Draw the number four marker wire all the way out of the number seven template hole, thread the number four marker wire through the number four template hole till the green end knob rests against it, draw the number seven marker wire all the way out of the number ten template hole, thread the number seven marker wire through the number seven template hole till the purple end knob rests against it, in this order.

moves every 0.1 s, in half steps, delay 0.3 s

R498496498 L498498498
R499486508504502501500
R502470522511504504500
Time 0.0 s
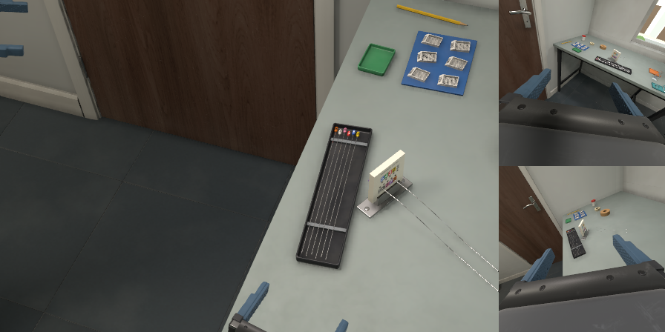C551 R497747390544524587588510453110e428832278 L369749545597523510510503401110e235827507

R506452537520508509500 L496496501
R509440549525512514500
R508440556525518518500
R506448556522520521500
R503460552516522524500
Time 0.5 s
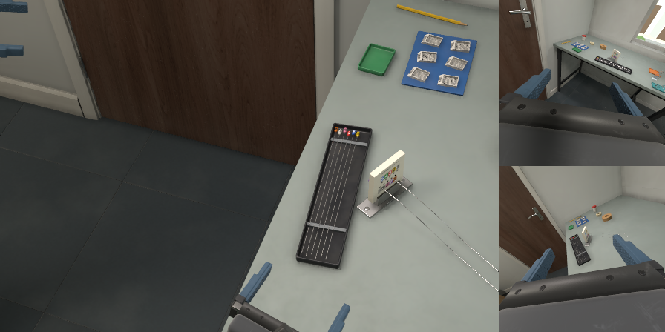C551 R498739397547516587584522450110e435831285 L369749545597523511510503401110e235826507

R500468549512524524500
R498480545508528525500e562450530
R495488541504528526500e561442524
R495494539502528526500
R494500538498528525500 L498496498
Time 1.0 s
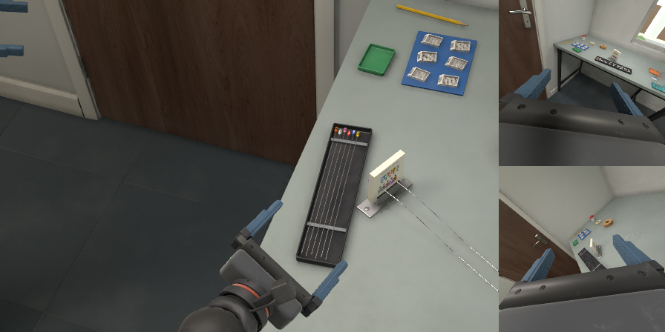C551 R500731411561516577565545439110e451823296 L369749545597523511510502401110e235826507

R492508536496530525500 L498498498
R492510534494530523500
R492514534494528523500
R492518534492528524500
R492522534490530522500e558372508
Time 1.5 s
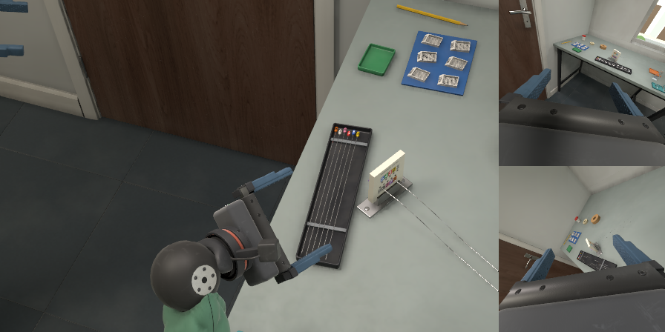C551 R499732421574532559535556425110e466804301 L369749545597523511510503401110e235826507

R492526534490530522460e554354507
R491522528491524518460e541362503
R493512519494514511460e526386496
R496508511495510507460e516402489
R499510504495508507460e511424492
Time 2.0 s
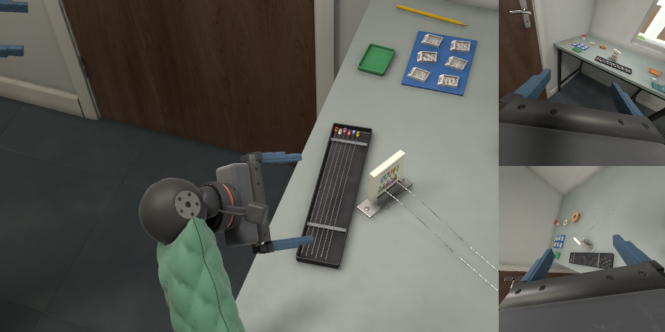C551 R498739430578551536505553416102e479773304 L369749545597523511510502401110e235826507

R500508502497508507460e508452509
R499508504497508507460e509488527
R497508509495508505473e511510543
R497514517493514507500e517556576
R496522525492520512500
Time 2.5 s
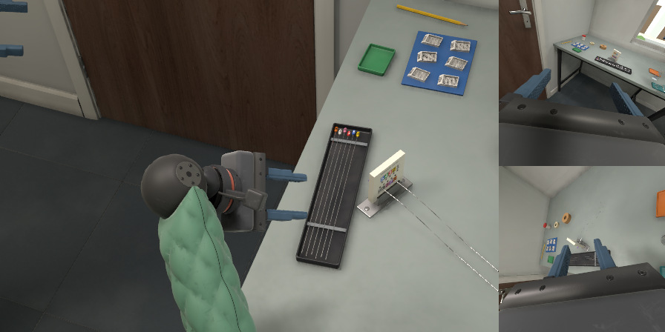C551 R498742433578556527494550414026e482756303 L369749545597523511510503401110e235826507

R495526531490520512500e516578615
R494518525492516510500e513520573
R496510513495512505500e510476533
R495506509496510503500e510458512 L495494495
R496508511496508503500e510458510
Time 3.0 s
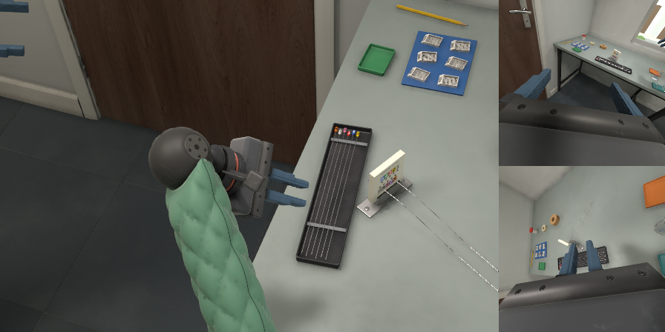C551 R498748439576564512477542412017e486766323 L370750545597523510510502401110e235826507

R500508510497508505500e507458517
R500510512497508505500e507462517 L498498500
R500510512497508505500e507460517
R498510513496508503500e506458523
R500508512496508503500e506460521
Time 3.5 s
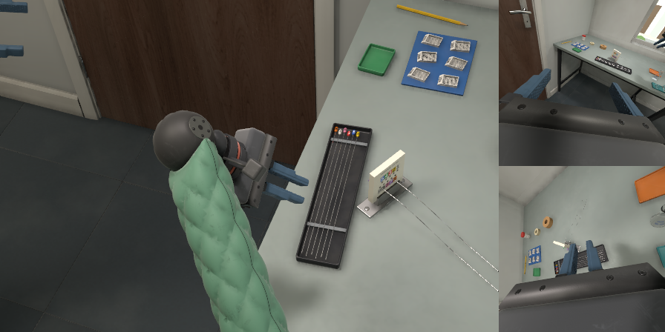C551 R498751442574567503469539413017e488754325 L369749545597523511510503401110e235826507

R498510513495508505500e506462525
R498512513495508505500e507462527
R500510514496508503500e505466530 Le506504499
R501510516496508503500e504464532 Le504500499
R500510514496510503500e504466532 Le504502499
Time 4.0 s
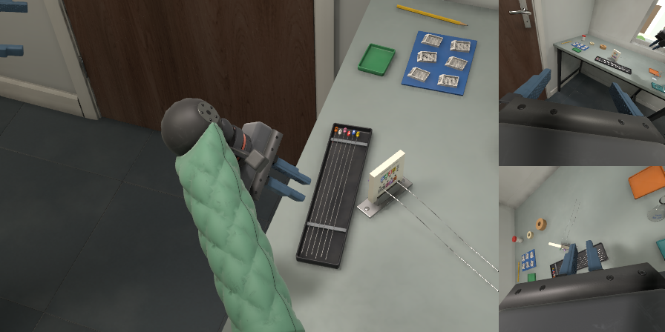C551 R498755445572569495461534414017e489743329 L369749545597523511510502401110e235827507

R501516520494512503500e503462542
R505524532492516503500e502452560
R509532539489520506500e501446577
R514536548489524504500e498446594 L498498500
R521544561488526502500e495452611
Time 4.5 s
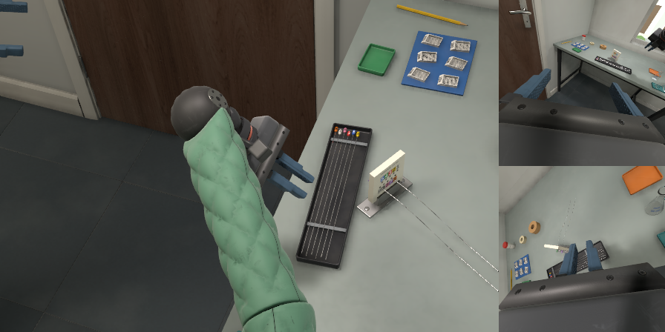C551 R500760451569571484452529417017e490733337 L369749545597523511510503401110e235826507

R529550574487526498500e490464630
R534550577489524496500e484470633
R538550579491522493500e477466634
R545546582494518491500e473478635
R547540583496514487500e471500625
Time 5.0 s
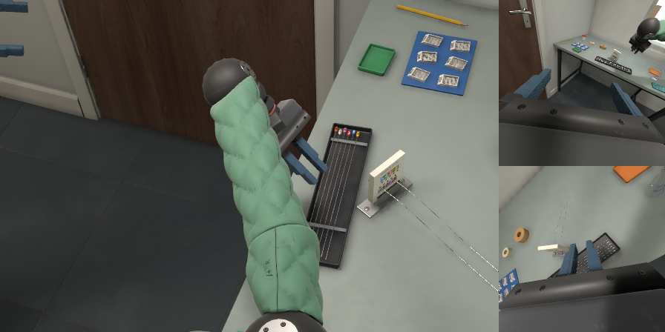C551 R507772467562568461434519428017e488721363 L369749545597523510510502401110e235826507

R551540583500512486500e470520621
R550536579502508486500
R547528571502504486500
R538520556502502487500
R528514542502502489500
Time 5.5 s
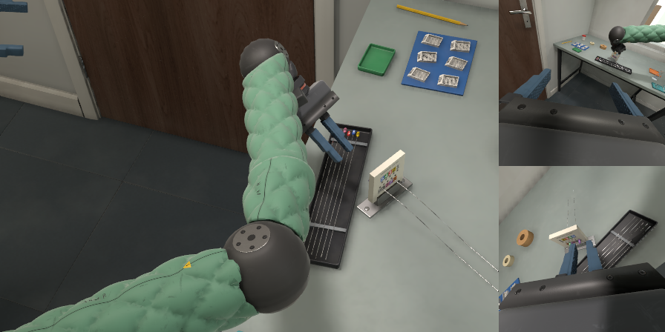C551 R520784488562560450426524437017e481720392 L369749545597523511510502401110e235826507

R517508526503500493500
hold
hold
hold
hold
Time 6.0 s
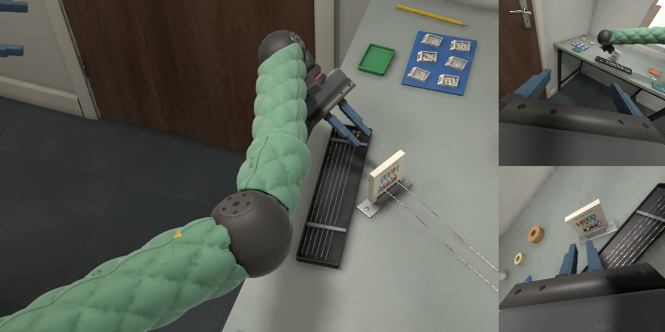C551 R527788498565556449427530439017e477723403 L369749545597523511510502401110e235826507

R496496501
R496494499
hold
R495494497
hold
hold
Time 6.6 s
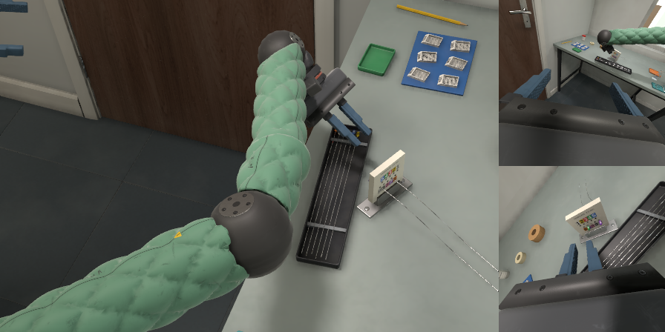C551 R527788498566556450427530439017e478723403 L369749545597523511510502401110e235826507

R504510489500500498500
R510526478
R517540471
R517538471
R516528473
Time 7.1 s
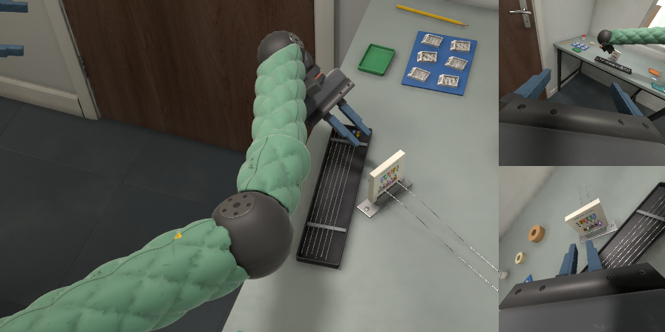C551 R528789497566556450427531439017e478725401 L369749545597523510510502401110e235826507

R514516475
R514506477
R514502477e500508500
R514498477e500506500
R513496481e498504502
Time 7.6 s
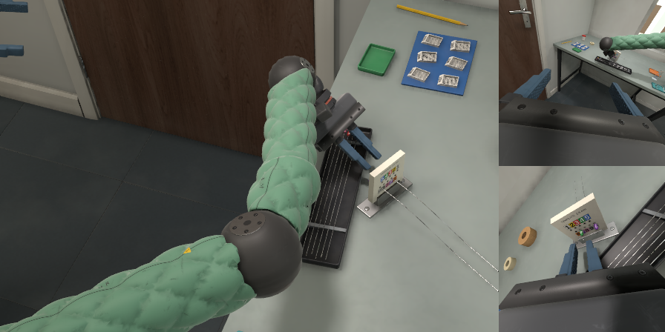C551 R532798490566556450427531439017e481728396 L369749545597523511510503401110e235826507

R508496488
hold
hold
R496494499500498500482
hold
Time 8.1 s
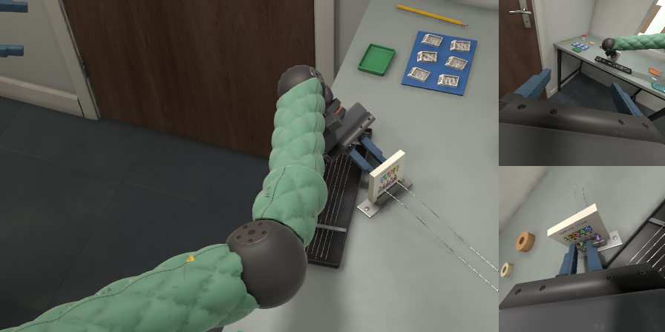C551 R536798486566556450427531439017e482727394 L369749545597523511510503401110e235826507

hold
R500496498
hold
hold
hold
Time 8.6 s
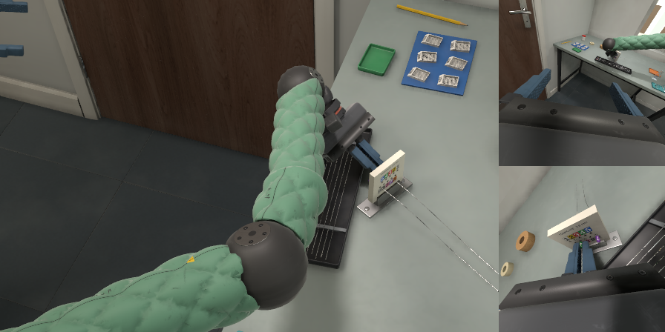C551 R536798486567556450428531438004e482727393 L369749545597523511510503401110e235826507

hold
R491494506
R484494513
R476496524
R469498534
R456502550500498498500
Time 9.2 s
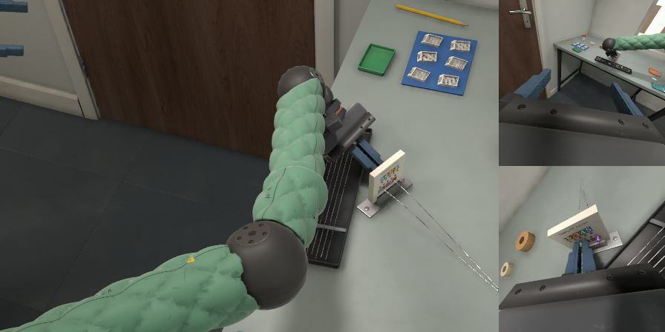C551 R535798487567556450428531438004e482727394 L369749545597523511510503401110e235826507

R448508562500494498500
R439508571500492500500
R439504569500490500500
R432496567500488500500e464506571
R427488561500488500500
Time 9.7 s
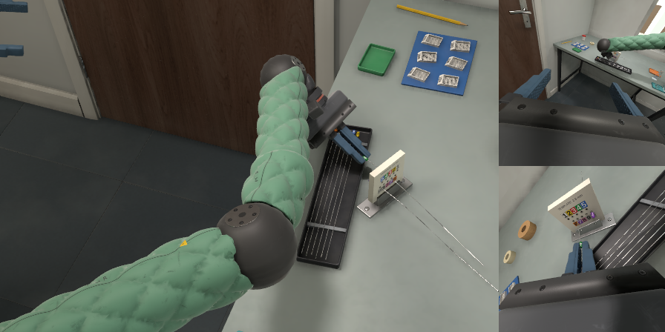C551 R525800499568555452430531436004e477729406 L369749545597523511510502401110e235826507

R422470554502488500500
R422460542500488500500
R426446531500490500500
R428436527500490500500
R431432526500492500500
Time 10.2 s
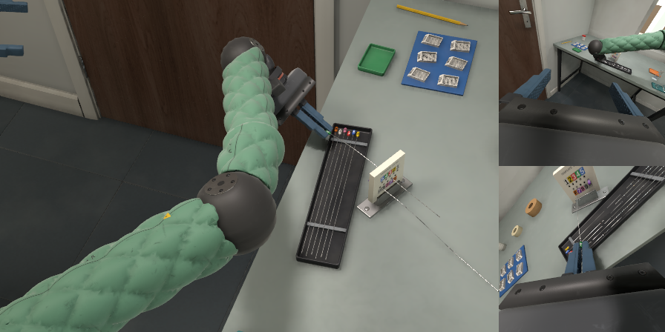C551 R507797515573555459437531429004e471726417 L369749545597523511510502401110e235826507

R431430526500492500500e475472531
R433432524500492500500e473470533
R439436523500492500500
R449452521500494500500
R461466521500496500500
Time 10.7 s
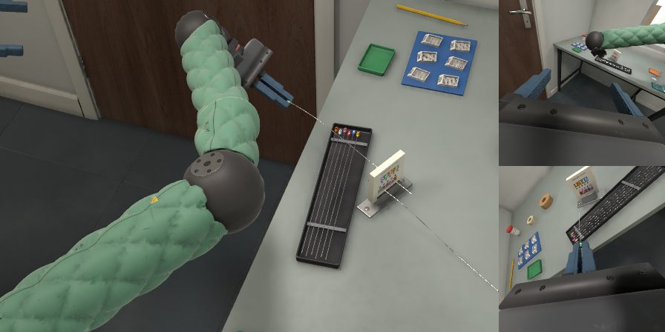C551 R490782523576555466443531424004e467717420 L369749545597523511510502401110e235826507

R471480521
R477488522
R488494514
hold
hold
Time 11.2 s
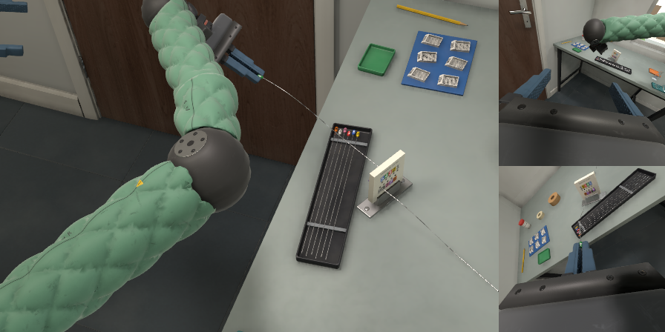C551 R479773529577555469446531422004e463713425 L369749545597523511510502401110e235826507

hold
hold
hold
hold
hold
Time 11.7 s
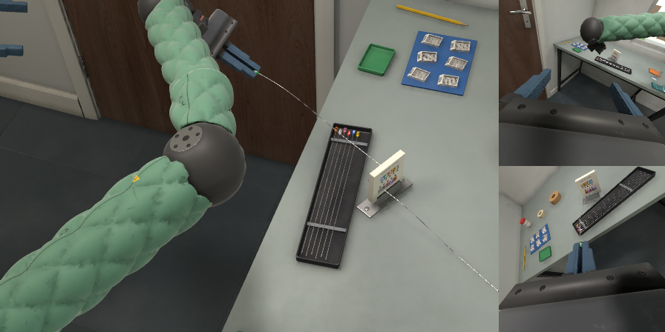C551 R478773530577555469446531422004e462713426 L369749545597523511510502401110e235826507

hold
hold
hold
hold
hold
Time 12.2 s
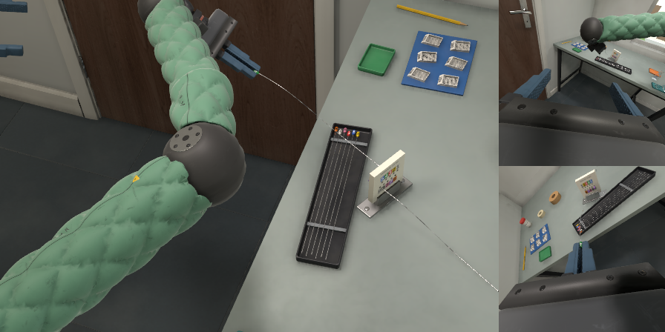C551 R478773530577555469446531422004e462713426 L369749545597523511510502401110e235826507

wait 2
R495494493e490498512
R492492487e489486508
R486488480e489478506
R484486476e494484501
R484486476
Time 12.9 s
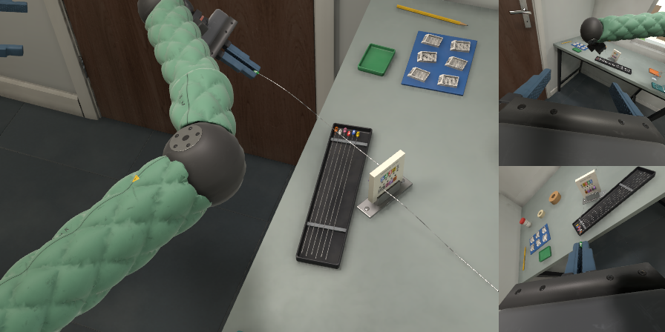C551 R478772530577555469446531422004e462711425 L369749545597523510510502401110e235826507

R486490480
R491492485
R494494491
hold
hold
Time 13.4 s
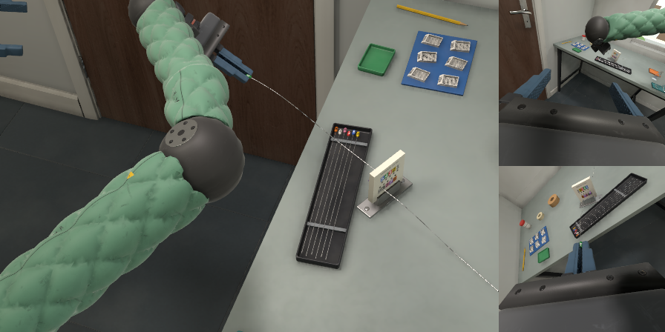C551 R474770525577555469446531422004e463707422 L369749545597523511510502401110e235826507

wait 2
R501494496
R505492493
R511492492
R512492490
R510494490
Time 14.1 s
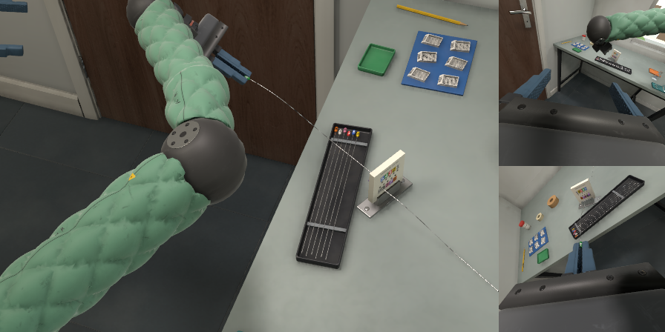C551 R474770524577555469446531422004e463707421 L369749545597523510510502401110e235826507

R509496492
R507496495
R507496495
R509496492
R513498492
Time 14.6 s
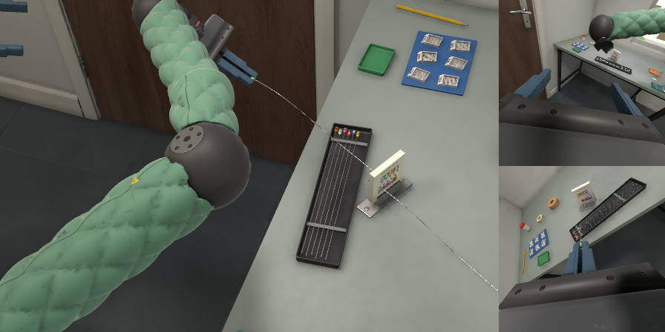C551 R477769522577555469446531422004e465706419 L369749545597523511510502401110e235826507

R514496489
R514496489
hold
R502498498
hold
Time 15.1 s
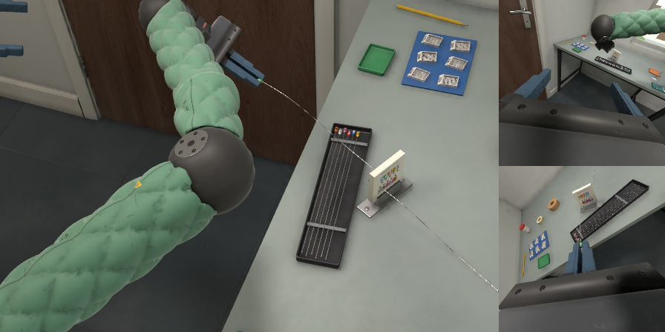C551 R481769520577555469446531422004e466706417 L369749545597523510510502401110e235826507

hold
R513516494500502500500
R529538489500504500500
R542556487500506500500
R548562486500506500500e502540514
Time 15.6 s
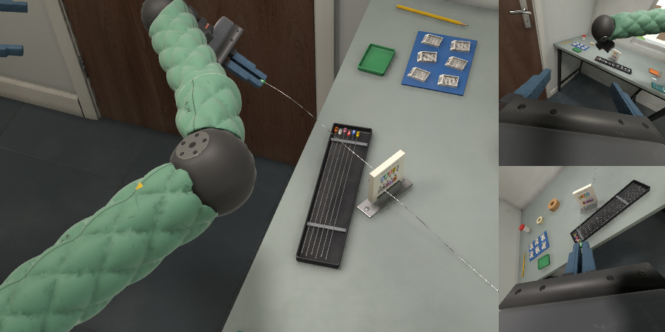C551 R482770520577555469446531422004e467707417 L369749545597523510510502401110e235826507

R554568483500506500500
R553564481500508500500
R559560478502508500500
R561554475502508500500
R566544468500510500500
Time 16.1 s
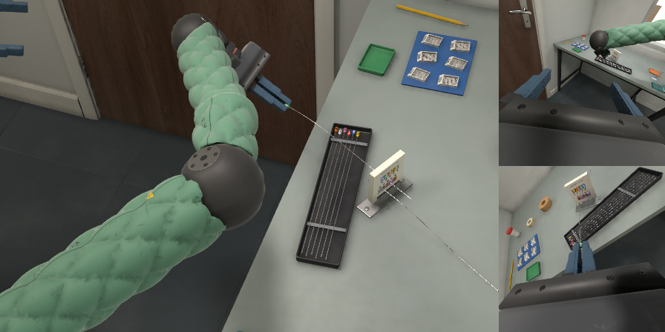C551 R495787516575556463441531425004e469716416 L369749545597523511510502401110e235826507

R568534460500512500500
R568518450500512498500e510522488
R565504440500512498500
R557490433500512500500
R555488430500512500500
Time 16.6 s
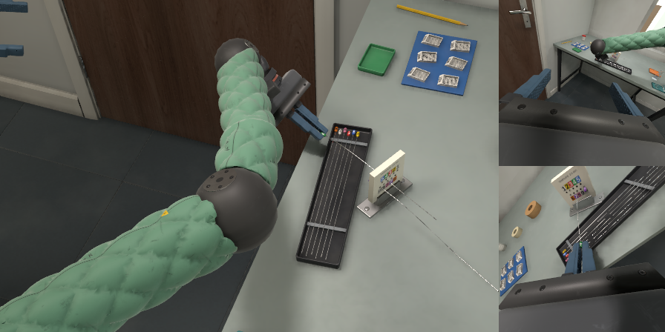C551 R513799507571555456434531432004e474723411 L369749545597523511510502401110e235826507

R553484430500510500500
R548484435500506500500
R539486446500504500500
R530490460e506504487
R520494472e501502496
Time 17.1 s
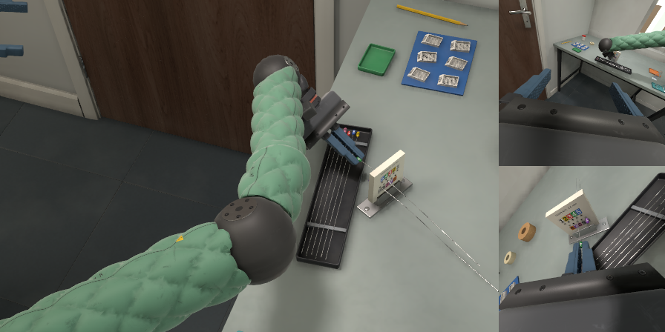C551 R527797490567556450428531438004e480723397 L369749545597523511510503401110e235826507

R515496479
hold
R501496494
R499496496
hold
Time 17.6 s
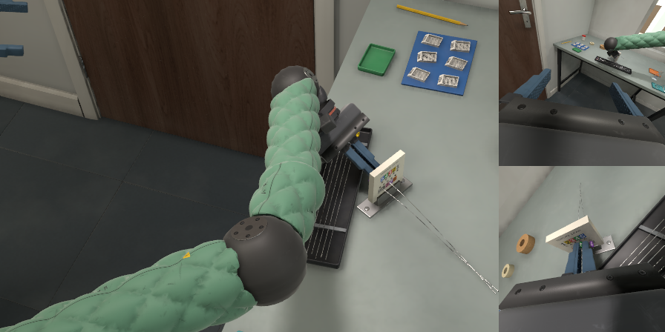C551 R533796483566556450428531438004e482722391 L369749545597523510510502401110e235826507

R499496496500500500510
R499496496500500500505
hold
hold
R496496499
R488494510
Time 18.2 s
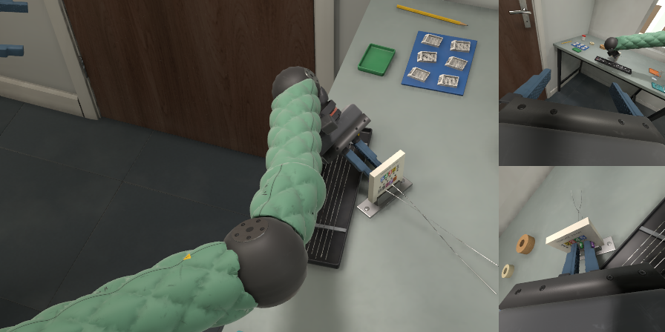C551 R533796483566556450428531438009e482722391 L369749545597523510510503401110e235826507

R477492522500500500507
R474492523496500503500
R472494517491500508500
R473496511486500513500
R476498504482502515500
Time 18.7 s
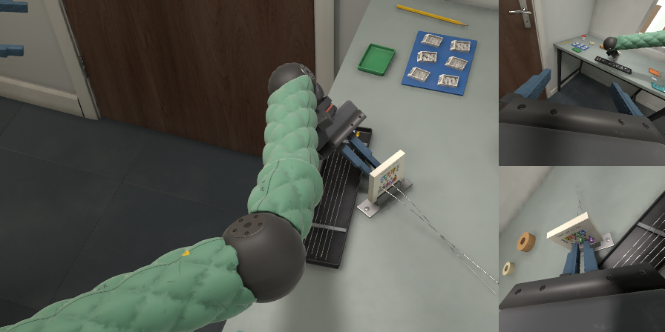C551 R530795486566556450427530438016e481722394 L369749545597523511510502401110e235826507

R478500502480502516500
R478498502482500515500
R484498501488500512500
R488496500493500507500
R494496499496500503500
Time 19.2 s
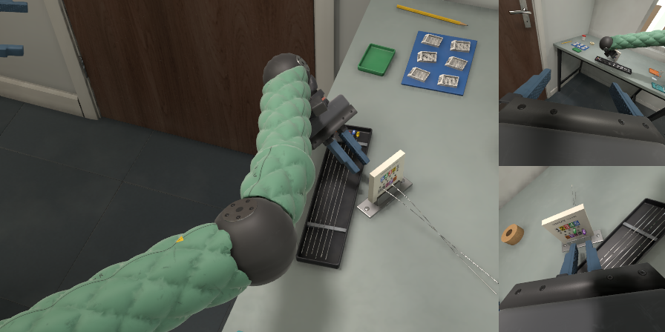C551 R525796488559556441425510435016e478723401 L369749545597523511510502401110e235826507

hold
R498496498
hold
R498498498
R506506489
R515512479
R520512472
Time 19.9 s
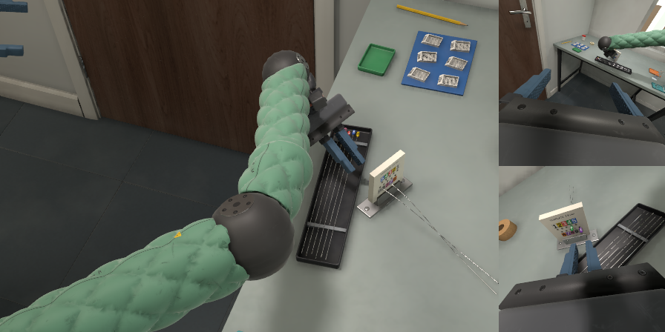C551 R523796488557556439424506435016e478723402 L369749545597523511510503401110e235826507

R520504474
R518498475
R515496479e499506506
R508496486e496504511
hold
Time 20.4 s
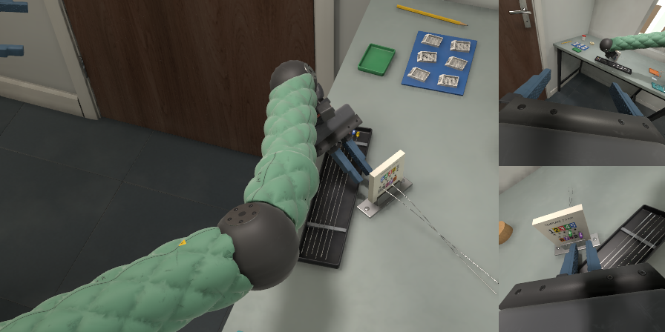C551 R528799483557556439424506435016e480724397 L369749545597523511510503401110e235826507

hold
R498494498500500500484
hold
hold
hold
hold
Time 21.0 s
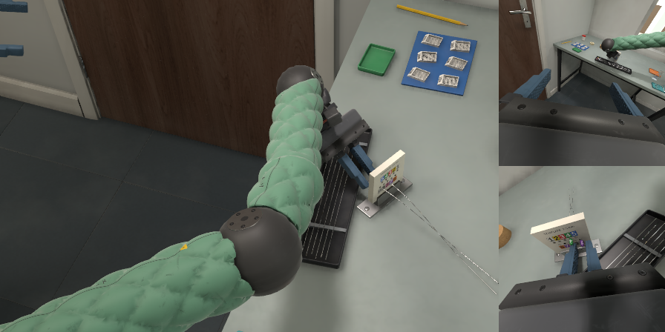C551 R530799481556556439424505435016e480723396 L369749545597523510510502401110e235826507

hold
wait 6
R491494508
R483494517
R469496532
R461500545
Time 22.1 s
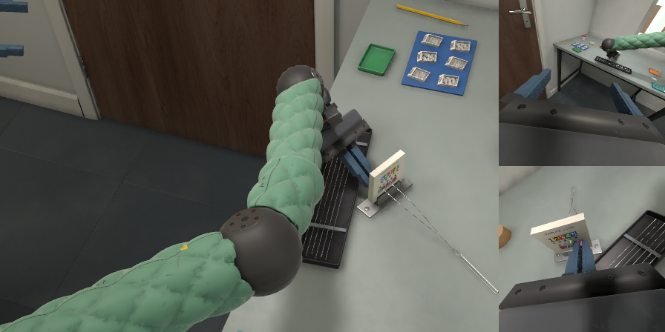C551 R529799481556556439424505435004e480723396 L369749545597523511510503401110e235826507

R448504562500498500500
R440510573500494500500
R432508579500490500500
R430500577500490500500
R423486568500490500500e456504577
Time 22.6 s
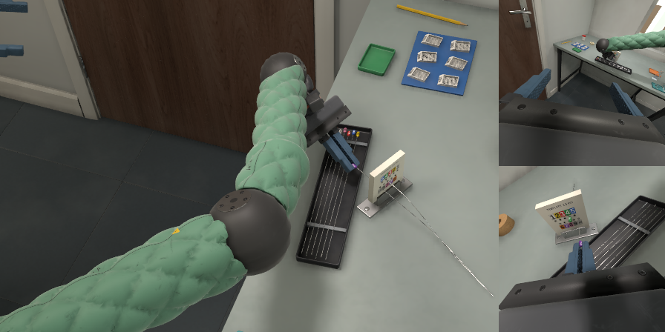C551 R519801495557555440425505434004e475725408 L369749545597523511510502401110e235826507

R419472557500490500500
R419452547502490500500
R421440538500490500500
R427428535500492500500
R431426534500492500500e465468543
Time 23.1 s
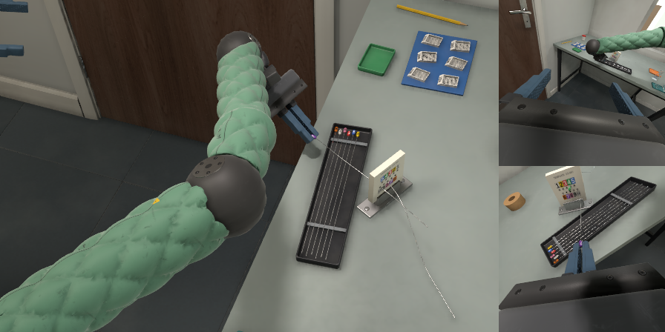C551 R500797512563555445432505427004e468723421 L369749545597523511510502401110e235826507

R433428534500492500500e455448544
R435430536500492500500e451450547
R447440534500494500500e457470544
R458458530500496500500
R472478527
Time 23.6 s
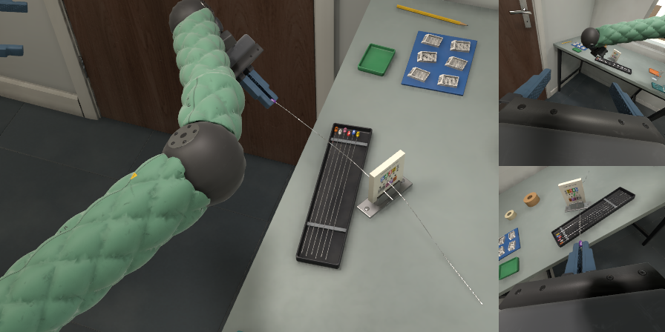C551 R482779521567555450438505422004e460709427 L369749545597523511510502401110e235826507

R482488525
R491496518
hold
hold
R499496496
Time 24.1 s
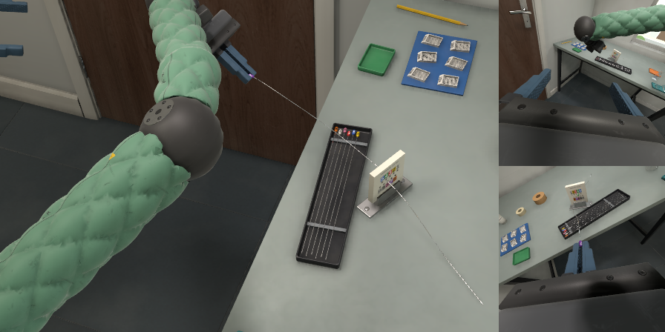C551 R475774529568555452439505421004e454707433 L369749545597523510510502401110e235826507

hold
hold
R499498496
R501498496
R501498496
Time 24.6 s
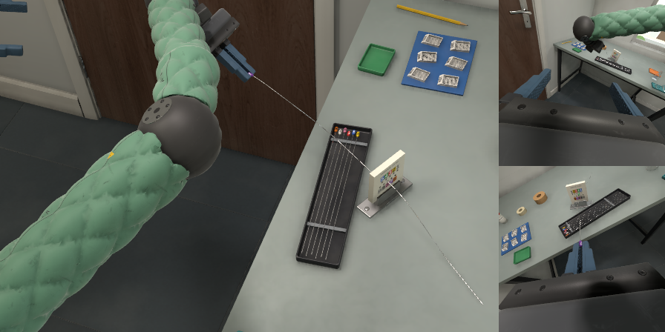C551 R475773529568555452439505421004e454707433 L369749545597523511510502401110e235826507

hold
hold
hold
hold
hold
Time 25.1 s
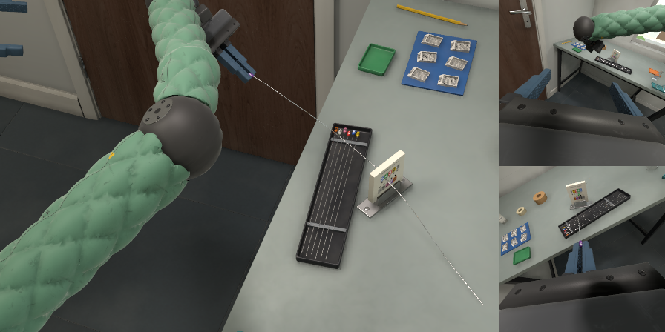C551 R475774528568555452439505421004e455707433 L369749545597523511510502401110e235826507

hold
hold
hold
hold
hold
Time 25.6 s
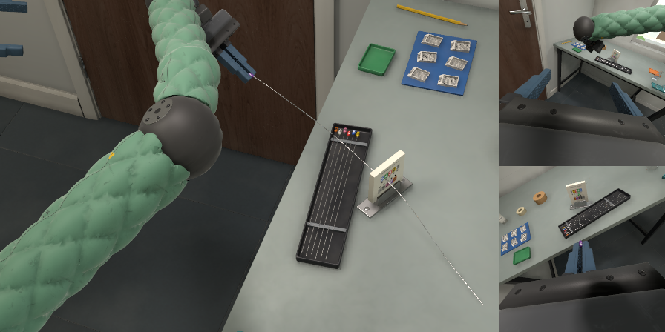C551 R475774528568555452439505421004e455707433 L369749545597523510510502401110e235826507

hold
hold
hold
hold
hold
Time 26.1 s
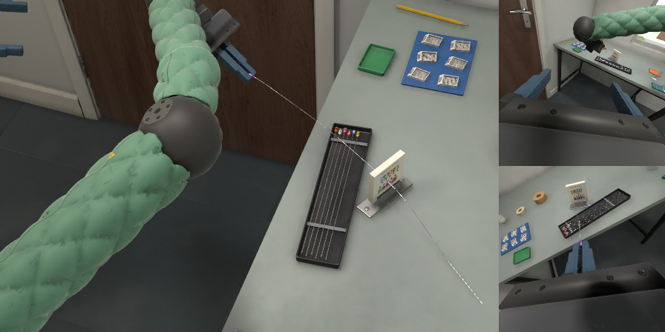C551 R475774528568555452439505421004e455707433 L369749545597523510510502401110e235826507

hold
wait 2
R502496498
R505496495500502498500
R509496494498502498500
R511496494498502498500
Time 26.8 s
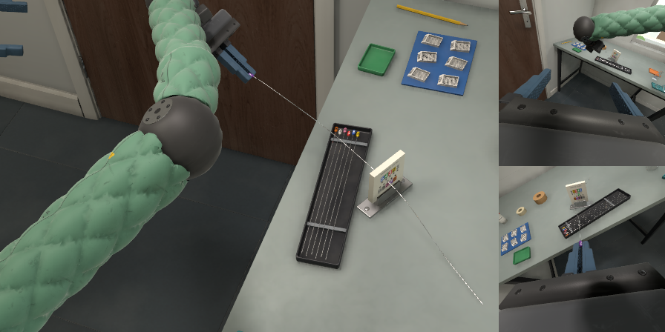C551 R476774528568555452439505421004e455707433 L369749545597523510510502401110e235826507

R511494496498502498500
R511494496499502496500
hold
R504496497
hold
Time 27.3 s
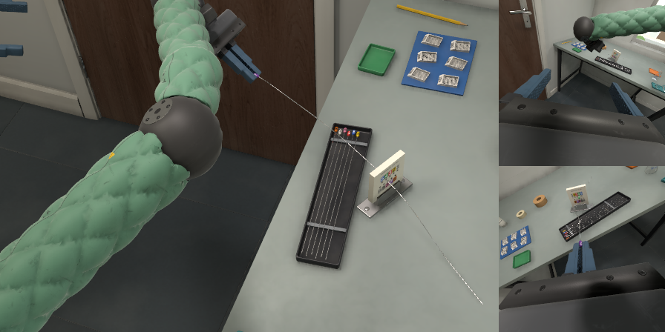C551 R478773528568553449438505422004e454708433 L369749545597523511510502401110e235826507

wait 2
R501498496
R503500493
R505502493
R505502493
R505500493
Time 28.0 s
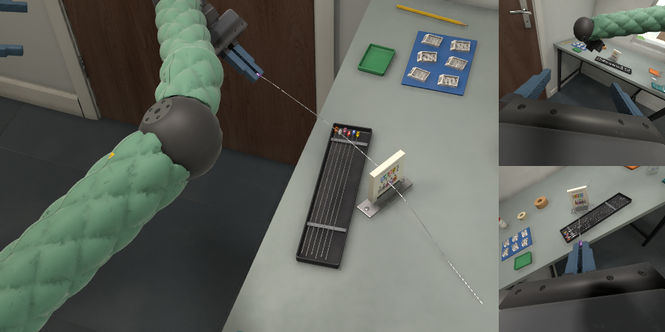C551 R479773527568553449438506422004e455708433 L369749545597523511510502401110e235826507

R505500493
R505498493
R505498493
R507496493
R508496490
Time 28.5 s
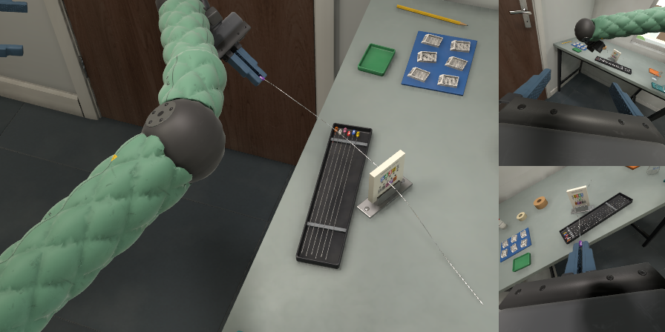C551 R481774526568553449438506422004e456708432 L369749545597523511510502401110e235826507

R512496488
R514496487
hold
hold
hold
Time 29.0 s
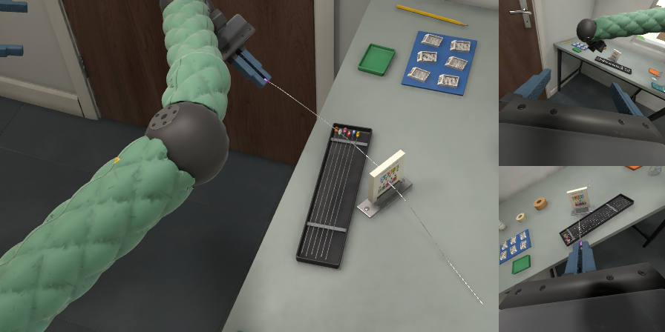C551 R483774524568553449438506422004e458708430 L369749545597523510510502401110e235826507

R513516492500504500500
R530536487500508502500
R546556484500510502500
R554562483500510502500
R558564482502510502500
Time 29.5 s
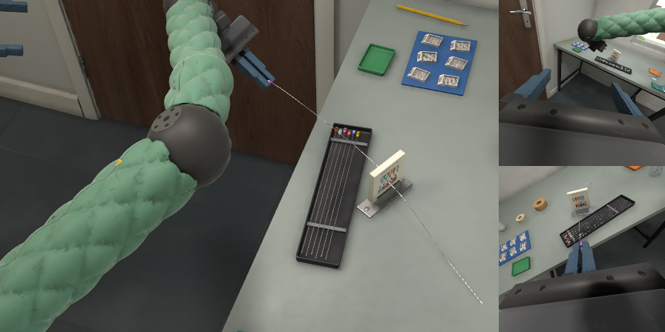C551 R486776523567553448436506423004e459710429 L369749545597523510510502401110e235826507

R559560480502510502500
R561554479502510502500
R565548475502510502500
R569538468502510502500
R570526459502510502500e504536501
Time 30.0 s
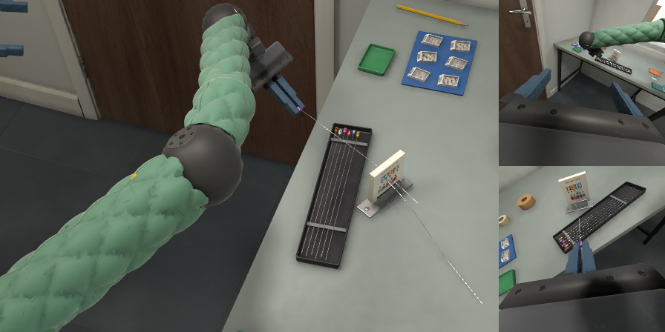C551 R501793519561555442429505430004e461722430 L369749545597523511510502401110e235826507

R564512446502508500500
R558502437
R554494428
R550488424
R546486425498498498500
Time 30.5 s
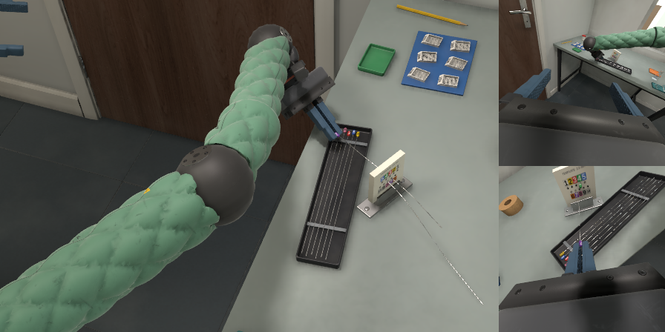C551 R518801509555556438423505436004e467726422 L369749545597523510510502401110e235826507

R545486431
R535488447500500500500
R528490461
R520494472
R515494479
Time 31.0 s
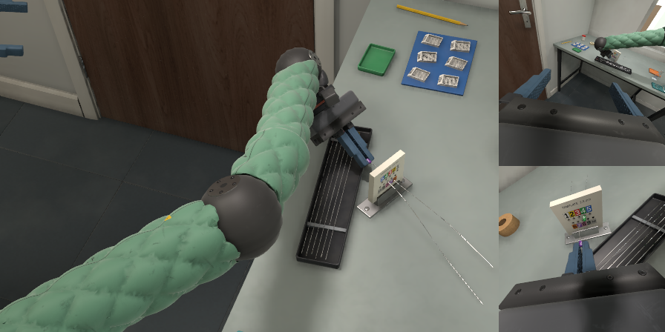C551 R531799491556555439424505435004e476723406 L369749545597523511510503401110e235826507

R508496486
hold
hold
hold
R501496496500500500510
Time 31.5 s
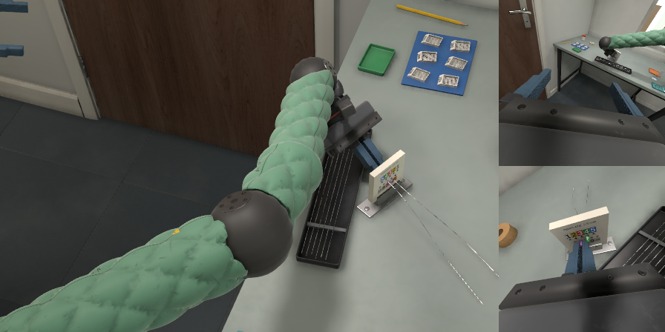C551 R536799486556556439424505435004e478723403 L369749545597523511510502401110e235826507

R501496494500500500508
hold
hold
R496496499
R486496511e484508539
R474492525500500500540
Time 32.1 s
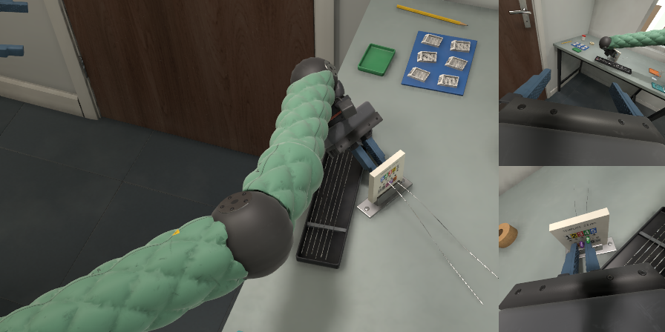C551 R536799485556556439424505435012e478722402 L369749545597523510510503401110e235826507

R465480530504496501540
R464470527509494503540
R456450526515490505540
R446432530519486507520 L497496496
R446428530522484508500
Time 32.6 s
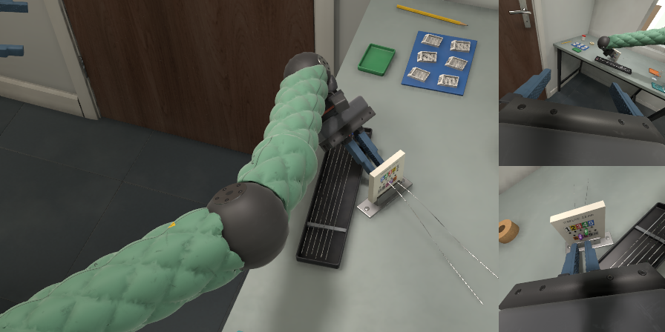C551 R531797490556557441425506434029e476720404 L369749545597523510510502401110e235826507

R452438525517486507500
R463454521513490506500
R476468514509494505500
R487482506505496503500 L498498500
hold
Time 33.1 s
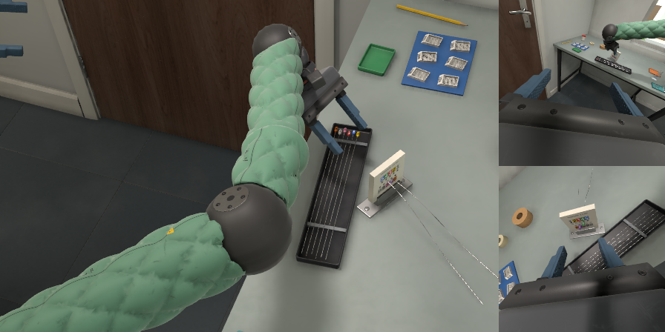C551 R519783497559569458433513427060e478712397 L369749545597523511510503401110e235826507

hold
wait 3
R494494499
hold
hold
hold
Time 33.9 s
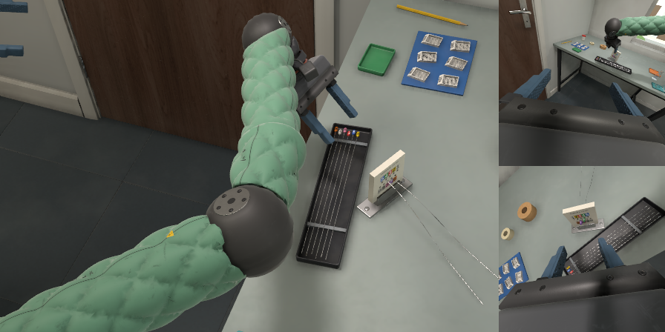C551 R517780499559571461434513426060e478711396 L369749545597523510510502401110e235826507

R498496500
hold
hold
hold
hold
hold
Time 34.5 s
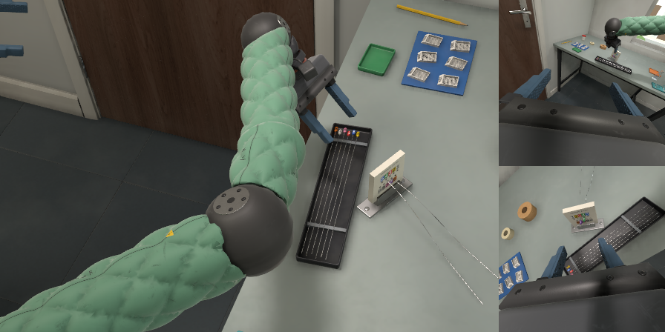C551 R517780499559571461434513426060e478711396 L369749545597523511510502401110e235826507

hold
hold
hold
hold
hold
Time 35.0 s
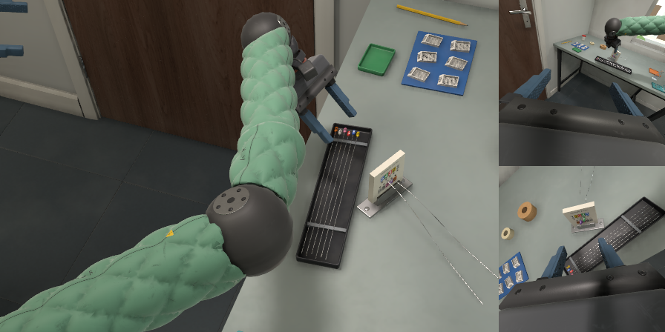C551 R517780499559571461434513426060e478711396 L369749545597523511510503401110e235826507

hold
hold
hold
hold
hold
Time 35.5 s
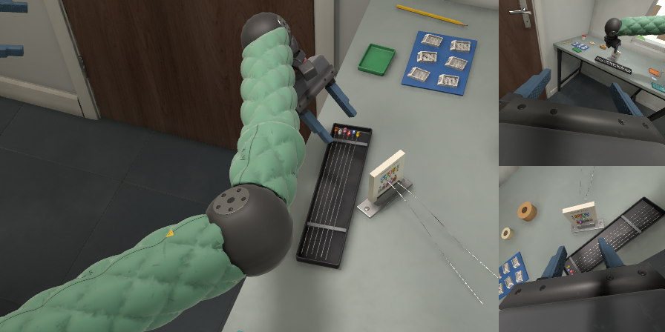C551 R517780499559571461434513426060e478711396 L369749545597523511510503401110e235826507

done
